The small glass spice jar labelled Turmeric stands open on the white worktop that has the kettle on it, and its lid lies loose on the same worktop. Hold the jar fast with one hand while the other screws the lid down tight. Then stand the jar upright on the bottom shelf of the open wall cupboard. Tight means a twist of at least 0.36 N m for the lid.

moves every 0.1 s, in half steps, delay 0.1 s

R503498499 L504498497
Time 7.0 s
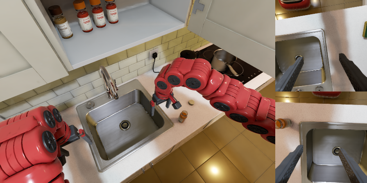C553 R523650330500600500412500453080e567584307 L439634281500600500412500453080e463572238

R504502497 L503502499
R504514497e496516503 L503512499e500514504
R504530497e496532503 L503530499e502528505
R503550499e498550504 L503548499e502548505
R503564499e498560504 L503562499e503560504
R503568499e497564501 L503566499e500566504
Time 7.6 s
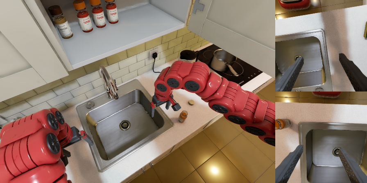C553 R523654330500600500412500453080e567588307 L439638281500600500412500453080e463576238

R503566499e497564501 L504566497e500566504
R503560499e499562502 L504560497e500562504
R503558499e496562503 L504558497e500560504
R503558499e496562503 L504558497e500560504
R503558499e496562503 L503558499e500560504
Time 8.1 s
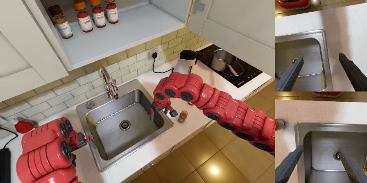C553 R523668330500600500412500453080e567601307 L439652281500600500412500453080e463589238

R504550497e498556504 L501550498e500554504
R504534497e498544504 L501534498e499542506
Le498524508
hold
hold
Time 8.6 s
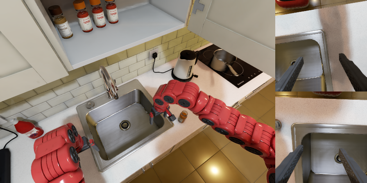C553 R523677330500600500412500453080e567611307 L439661281500600500412500453080e463599238

R503500499
hold
hold
R511502514502492501486 L511508510503496499492
R522504533502482501500 L522522524507490495500
R543510566504466500500 L544546551512480488500
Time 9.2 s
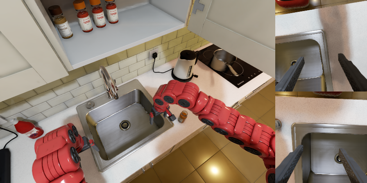C553 R524677331500600500413500451074e567611307 L440662281501600500412501452072e463600238

R561514593506450501500 L566564575518472482500
R574520608508436502500e543514548 L587578596519464474500e511560532
R580524613508430502500 L602578606519458469500
R583528603509426500500 L615570610518452464500
R587530596509426500500 L627560609516450459500
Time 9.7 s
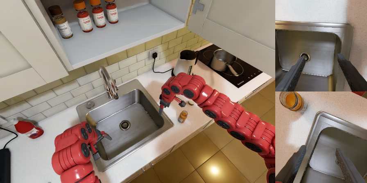C553 R536681350498600504437502423066e574613314 L454676298514598513426519435072e465610243

R586530583507424499500 L636548605512450453500
R583530576506424501500 L643538599507452450500
R581530567504424500500 L646528589502454445500
R579530557505424498500 L647520581497456443500
R578530550504424497500 L646512570493460441500
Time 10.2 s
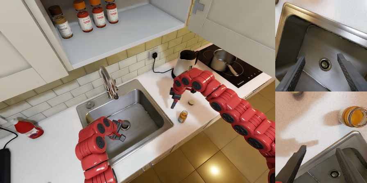C553 R552688367496600506484505401066e585616323 L481685318538589526462541417072e470623252

R577528542504424497500 L647508563490462439500e525556539
R576528535502424496500 L645504554488466438500
R575526528502424496500 L643504548486468437500
R575524524500424496500 L642504543484470437500
R573520518500424496500 L638504537484472437500
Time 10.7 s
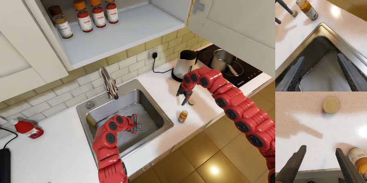C553 R568694375495600505536506407066e594619328 L510688331564569533502541409072e475634259

R573516516500426496500 L636508531483474436500
R570514512500426496500 L634510526483474436500
R570508512498426495500 L631514524481476435500
R566504510499426493500 L627516518481478435500
R560498509499430493500 L615518514483480440500
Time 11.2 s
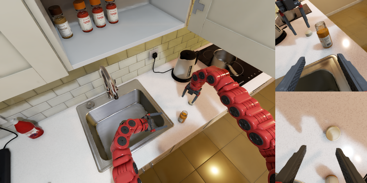C553 R582698379496600501578504437066e602622331 L537690337583541539532521408072e484651261

R552494508499438493500 L598520510485482448500
R539492506498452495500 L573516505490486462500
R528492502499468497500 L548510501493492474500
R513494500499482497500
L510500498498498495500
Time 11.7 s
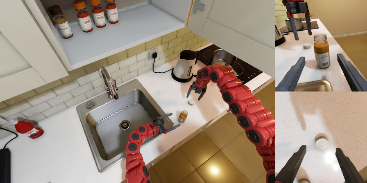C553 R591697381500600499595500469066e605621334 L554694339588518544545501411072e496668260

hold
hold
hold
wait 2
R501496494
R502494492 L500496496
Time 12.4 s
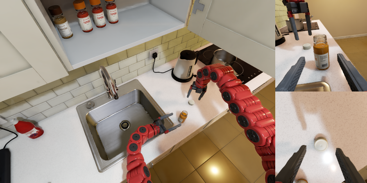C553 R591697381500600499596499471066e604620334 L555694340588517545545500411072e497669260

R503494490
hold
L500496496
L500496496
hold
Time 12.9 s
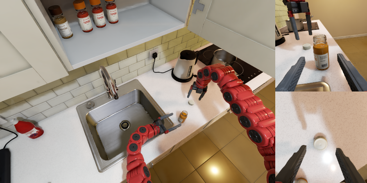C553 R592697381501600499596499471066e605620333 L555694339588517545545500411072e496669260

hold
R500500496 L505498498
R500506496502500501500 L513502504
R498516495 L528508511
R498526495 L542512518
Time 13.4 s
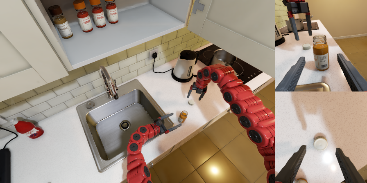C553 R592697380500600500596500471066e606620333 L556694340588517545545500411072e497669260

R498536495 L554516522
R499542493 L557518526
R499544493 L558518526
R499544493502500501500 L558518526
R498536495 L553514524
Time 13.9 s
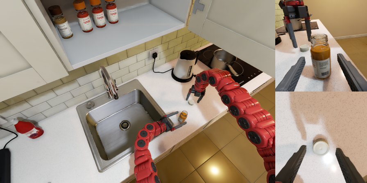C553 R591706380500600500596500471066e606625333 L566698345588517544545500411072e504672265

R498528495 L542512518
L525508512
R499506493 L513502504
hold
R501498494500500500460 L499498497500498500460
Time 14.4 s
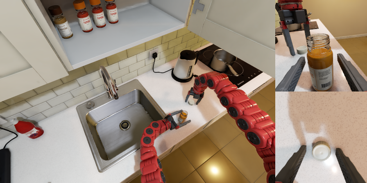C553 R591710380500600500596500471066e605629333 L573700349588517544545500411072e511674270

R500498496500500500460 L497498496501498498460
R500498496500500500460 L497498496501498498460
L500496496500500500460
R500496496500500500460 L500496496500500500460
R500496496500500500460 L500496496500500500490
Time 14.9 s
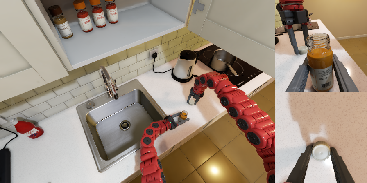C553 R591711380500600500596500471041e605629333 L573700349588517545546500411045e511675269

L500496496500500500490
L500496496500500500490
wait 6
R498496495
hold
hold
hold
hold
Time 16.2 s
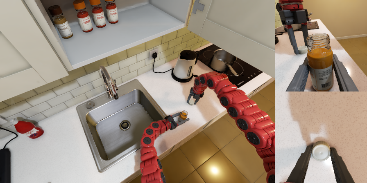C553 R591711380500600500596500471040e605629333 L573700349588517545546500411045e511674269

Le509514500
Le514522498
Le520528496
Le519528498
Le516524499
Le513522502
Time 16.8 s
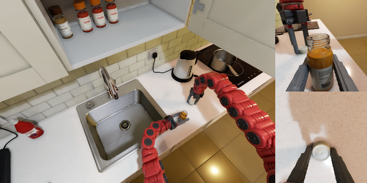C553 R591711380500600500596500471040e605629333 L573700349588517545546500411045e514678269

R500492496
R500480496
R496458494500498500500 L499492497
R492426489500496500500 L500486500
R486396484500492500500 L497482501
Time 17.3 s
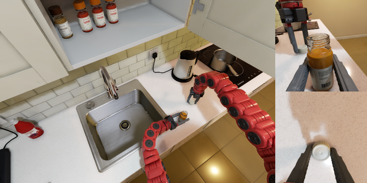C553 R591709380500600500596500471040e605627333 L573700349588517545546500411045e516682268

R474376476500492500500 L493480505
R459372466500490500500 L489482508
R441378453499490502500 L485484513
R425390443499488502500 L482486518
R413410433499486502500 L478490523
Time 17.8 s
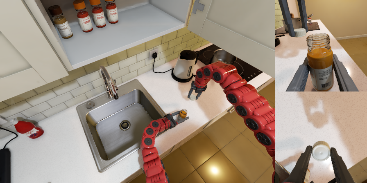C553 R585687375500600501597500477040e605615329 L572698351588517545546500411045e514679270

R405432426498486499500e445466471 L476494526
R403458426498486499500e443476470 L474498525e473448547
R406482429498488499500 L474498525499500502500e482446549
R421502439500490500500 L477502520e499454547
R439514452499492502500 L482490518502498501500e510456543
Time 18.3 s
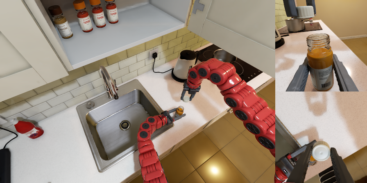C553 R567674362500600501599500486040e597610322 L567698356588517545545499411045e509670277

R459516466499494502500 L490488511e516464530
R476512477499496502500 L496484505e512474517
R486506487 Le507488508
R495500493500498500500
R497498496
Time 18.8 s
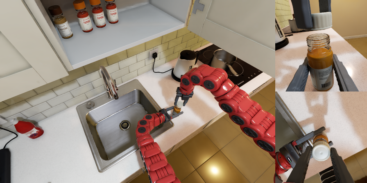C553 R558677355499600500599501490040e592612319 L564697359587517546546500411045e510663283

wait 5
R499498497
hold
hold
R501498498
R502502501
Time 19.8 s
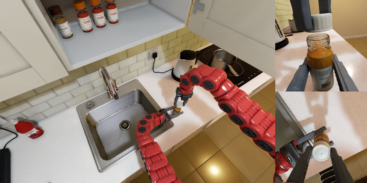C553 R558677355499600500600501491040e591612319 L564697359588517545546500411045e511663283

R504506502
R502510501
R501512498
R501512498
R500512496
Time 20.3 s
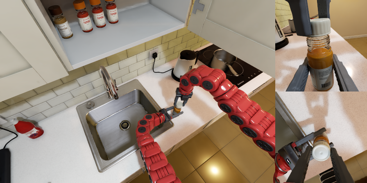C553 R558679356499600500600501491040e591613319 L564697359588517545546500411045e511663283

R502512496
R500512496
R501512498
R499512497
R501512498
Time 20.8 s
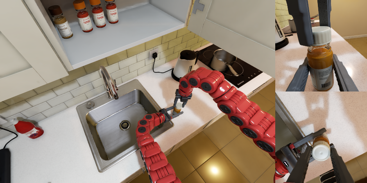C553 R558682356500600500600500491040e592614319 L564697359588517545546500411045e511663283

R499512497
R501512498
R499514497
R499496497 L501494494
L501492494
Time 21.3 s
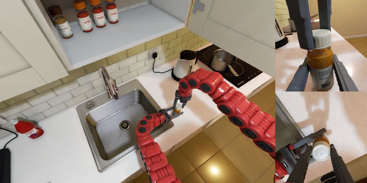C553 R558684356499600499600501491040e592616319 L564698359587517545546499411045e511664283

hold
L502494492500500500500
hold
hold
R500498500500530500500
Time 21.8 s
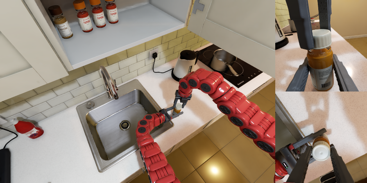C553 R558684356500600500600500490040e592615319 L564697359587517546546500411045e510664283

R501498498500560500500
R501498498500596500500
R501498498503616499500
R499498497501630498500
R499498497501634498500e494494504
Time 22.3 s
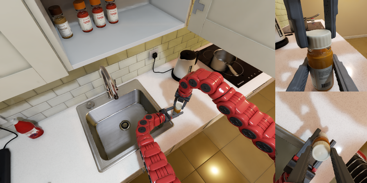C553 R558684356500600500582500443040e591616319 L565697359587517546546500411045e510663283

R499500497500636500500e496486505
R502500496500638500500
R501498498500638500500 L502496492
R501498498500638500500
R499498497500636500500
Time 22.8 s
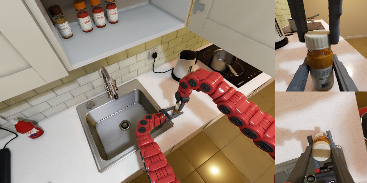C553 R558684356500600500502500400040e591615319 L565697359587517546546499411045e510664283

R499498497500636500500
R499498497500636500500e496500505
R500500496500638500500e497490505
R500498496498638499500e499482506
R499498497500638500500
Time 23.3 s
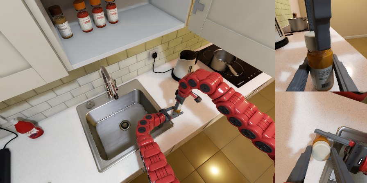C553 R558684356500600499420500440040e591616319 L564697359587517545546499411045e510664283

R499498497500636500500
R499498497500636500500
R499498497500636500500
R499498497499636502500e498506504
R499498497499636502500
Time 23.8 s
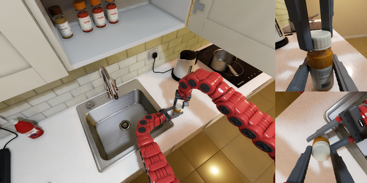C553 R558685356500600499405500530040e591616319 L564697359587517545546500411045e510664283

R499498497499636502500
R499496497500636500500e498500504
R499496497500634500500e499488502
R499498497500616500500
R501496498502594501500
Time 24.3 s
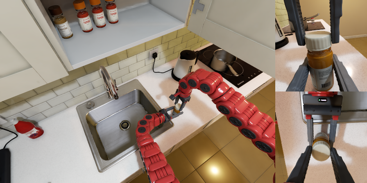C553 R558685356500600499468501595040e591617319 L564697359587517545546500411045e510664283

R501496498502566501500
R501496498502544501500
R499496497502530501500
R499496497502522501500
R499496497502520501500
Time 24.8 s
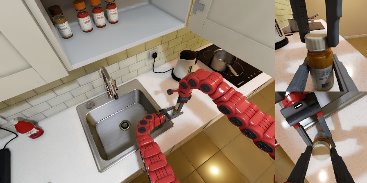C553 R558685356499600499509501600040e592616319 L564697359587517545546500411045e510664283

R498496499502520501500
R499498497500500500500 L501494494500500500500
hold
hold
L501496494
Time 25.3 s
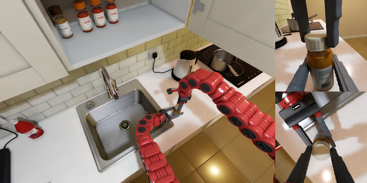C553 R558685355499600498512502599040e592616319 L564697358588517544545499411045e510663283

hold
hold
R500496496500502500500
R499496497500508500500
hold
hold
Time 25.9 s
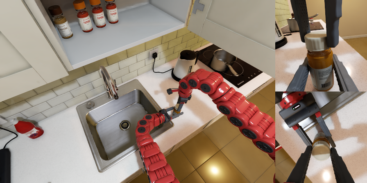C553 R558685355499600499513502599040e592616319 L564697358588517544545499411045e510663283

R501498498
hold
hold
R500498500503506499500
R500498500503508499500
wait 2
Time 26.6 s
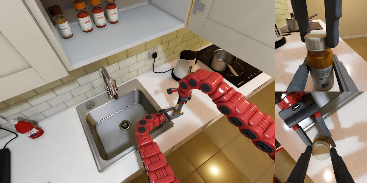C553 R558684355500600498515502599040e592616319 L565697358589517543544498410045e509663283

hold
R501500503504506500519
hold
hold
hold
R499494497
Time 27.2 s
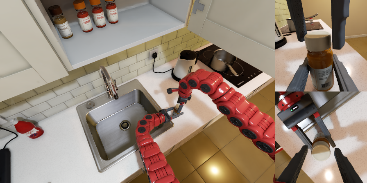C553 R558685355500600499517501599059e592616319 L565697358588517544545499411045e510664283

R499484497
R500468500501500503500
R500444509502500510500
R499428520505502518500e527470513
R498434535506502528500e547476518
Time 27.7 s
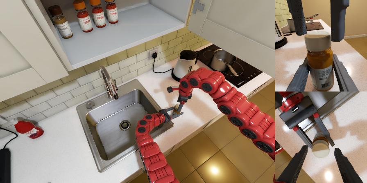C553 R558681356498600500518500598059e592615319 L564697358588517544545499411045e510664283

R497454547511504537500e561496517
R496478554513504542500e566526515
R498494555514504545500e571542510
R498504555514504545500e567556508
R498506555515504547500e562564506 L499492493
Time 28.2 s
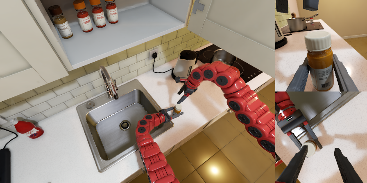C553 R557672365475597507520499598059e604615321 L565697358588517544545499411045e510664283

R498506555515504547500 L494482495
R497506556515504547500 L487466496500502500500
R498504555516504546500 L471440499502504501500e478470505
R497504552514504545500 L458414504e466456510
R499500551515506543500 L445392508e462448506
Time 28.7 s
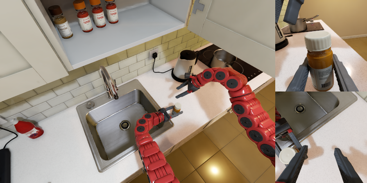C553 R557674377446583516523496597059e615629322 L563694359588517544545499410045e508661283

R499496548515506543500 L441378511500500500500e462442504
R501494547514506540500 L437372511500496500500e466452497
R500494540513504537500 L435374510500492500500e468456493
R501494530509502527500 L430372510500486500500e470462488
R501494521506502519500 L429372508501484498500
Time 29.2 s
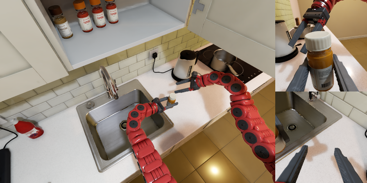C553 R557674387426562524527495596059e622643324 L550671363587519545546500411045e501652283

R498494508504502511500 L425374508501478498500
L420374503501474498500
R499496497 L418376500503470499500
L411380494501466498500
L410384489503464499500
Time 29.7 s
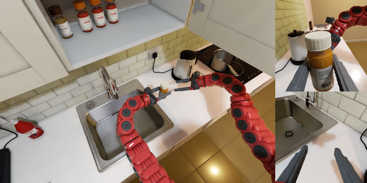C553 R557674390421555527529495596059e624646324 L535647365580519558559500419045e496646279

L407386481501462498500
L401392474501460498500
L399396466501456498500
L395402460501454498500
L393408454503454499500
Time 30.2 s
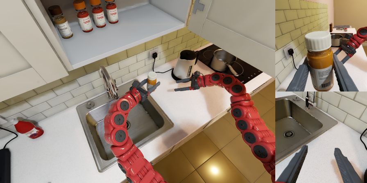C553 R557674391421555527529495596059e624646324 L516625361561518577578500438045e489639269

L392412447502454501500
L390418442503454499500
L390420435501452498500e469460431
L389426430501452498500e462466432
L396434431500456500500e461470439
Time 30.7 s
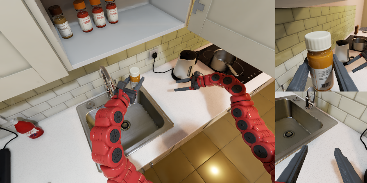C553 R557674390421555527529495596059e624646324 L494608351533518593594500467045e483632255

L408446437502462501500e466478447
L429458449503472499500e476480463
L451472465503480499500e486488475
L475482479
hold
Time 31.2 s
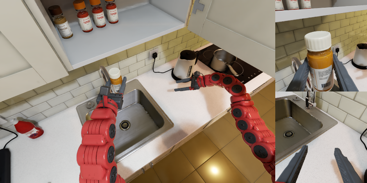C553 R557674390421555527529495596059e624646324 L476598340508517598600500492045e477626245

hold
L500498496
hold
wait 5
R502494496 L502494496
R502486496e501488503 L500486496e502488505
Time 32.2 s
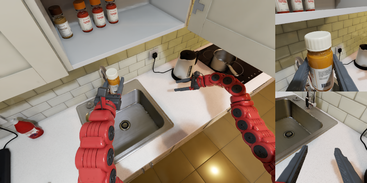C553 R557674390421555527529495596059e624646324 L475597339506517598600500494045e476626243

R502472496e501474503 L500472496e502474505
R500456496e500458504 L500456496e502460505
R500442496e500444504 L500442496e502446510
R500432496e500436504 L500432496e501438512
R499432497e502434505 L500430496e502436510
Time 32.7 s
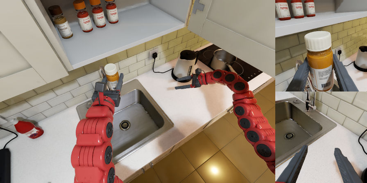C553 R557667390421555527529495596059e624641324 L475590339506517598600500494045e476621244

R499438497e500438504 L502438496e501442507
R499440497e500440504 L502440496e501444507
R500444496e500442504 L501444498e502448505
R500442496e501442503 L499442497e501446507
R500446496e501444503 L500446496e500448504
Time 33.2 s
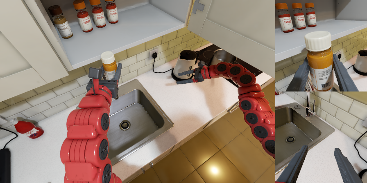C553 R557655390421555527529495596059e624629325 L475578339506517598600500494045e476608244

R501442498e500442504 L500442496e502446505
R501442498e500442504 L500442496e502446505
R499442497e500444504 L500442496e501446507
R500446496e500446504 L500448496e499450506
R500446496e501446503 L502448496e500450504
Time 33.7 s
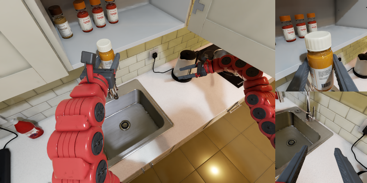C553 R557644390421555527529495596059e624618325 L475567339506517598600500494045e477598244

R500446496e501444503 L500446496e500448504
R500448496e500446504 L502446496e500450504
R500458496e499452502 L500456496e499456502
R502472496 L500472496e499472502
R499486497 L500486496e499486502
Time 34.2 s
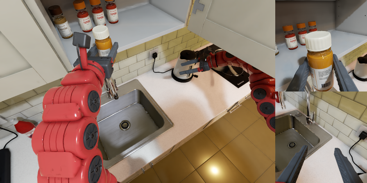C553 R557634390421555527529495596059e624607324 L475557339506517598600500494045e476587244

Le500496504
R499496497
hold
hold
L504496511
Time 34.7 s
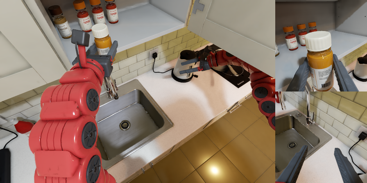C553 R557634390421555527529495596059e624605324 L475557339506517598600500494045e476586243

L504498529
L506498556
L507500577
L510502589
L510506594
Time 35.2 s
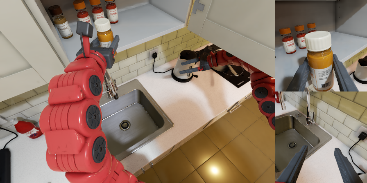C553 R557634390421555527529495596059e624605324 L475557348507517598600500493045e480585251

L511504595
L510504592
L510506585
L509506573
L506508552
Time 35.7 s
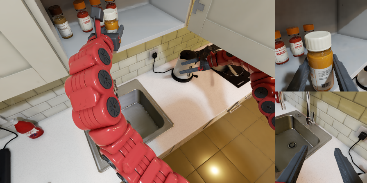C553 R557634390421555527529495595059e624606324 L477558368507517598600500493045e489582268

L503510530
L501510512500498500500
L499506502
hold
L499498497
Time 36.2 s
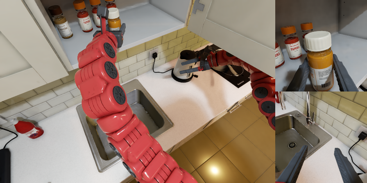C553 R557634390421555527529495596059e624606324 L478561374506517598600500494045e493581273

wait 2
L500498496
L500502496
L500506496
L498510495
L499498497
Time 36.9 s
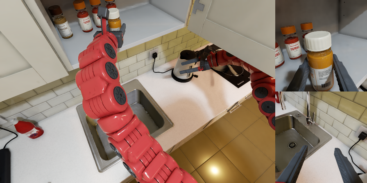C553 R557634390421555527529495596059e624605324 L478561374506516598600500494045e493582273

hold
hold
hold
hold
hold
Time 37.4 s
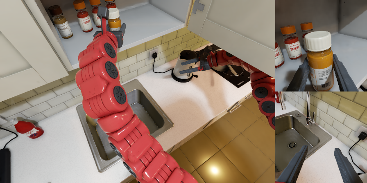C553 R557634390421555527529495596059e624605324 L478561374506517598600500494045e494581273

L498498495500500500513
hold
hold
hold
L498496490
L497494474
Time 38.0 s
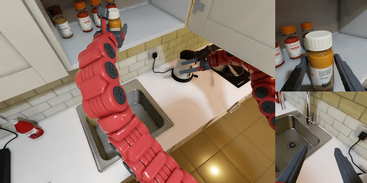C553 R557634390421555527529495596059e624605324 L478561374506517598600500494058e493581273

L496494449
L494494417
L493496392
L491494373
L492494371
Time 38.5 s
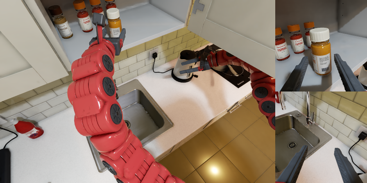C553 R557634391421555527529495596059e624605324 L477560361505516598600500495058e489585265

L495496388
L496498413
L499498448
hold
hold
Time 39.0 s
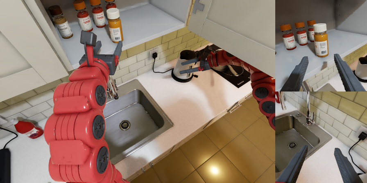C553 R557633390421555527529495596059e624605324 L476560343505517598600500495058e479588246

hold
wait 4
L498498495
hold
hold
hold
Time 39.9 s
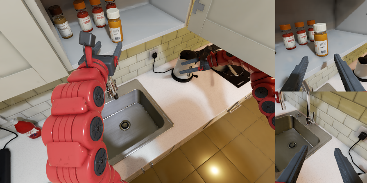C553 R557634390421555527529495596059e624605324 L476560343506517598600500494058e478588245

L500496496
hold
hold
hold
hold
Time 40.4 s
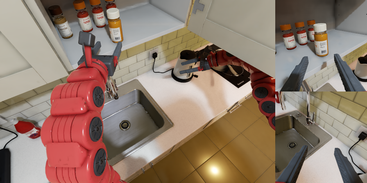C553 R557634390421555527529495596059e624605324 L476560342506517598600500494058e478588245

hold
hold
hold
hold
hold
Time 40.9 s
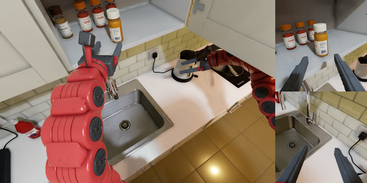C553 R557634390421555527529495596059e624605324 L476560343506517598600500494058e478588245

done
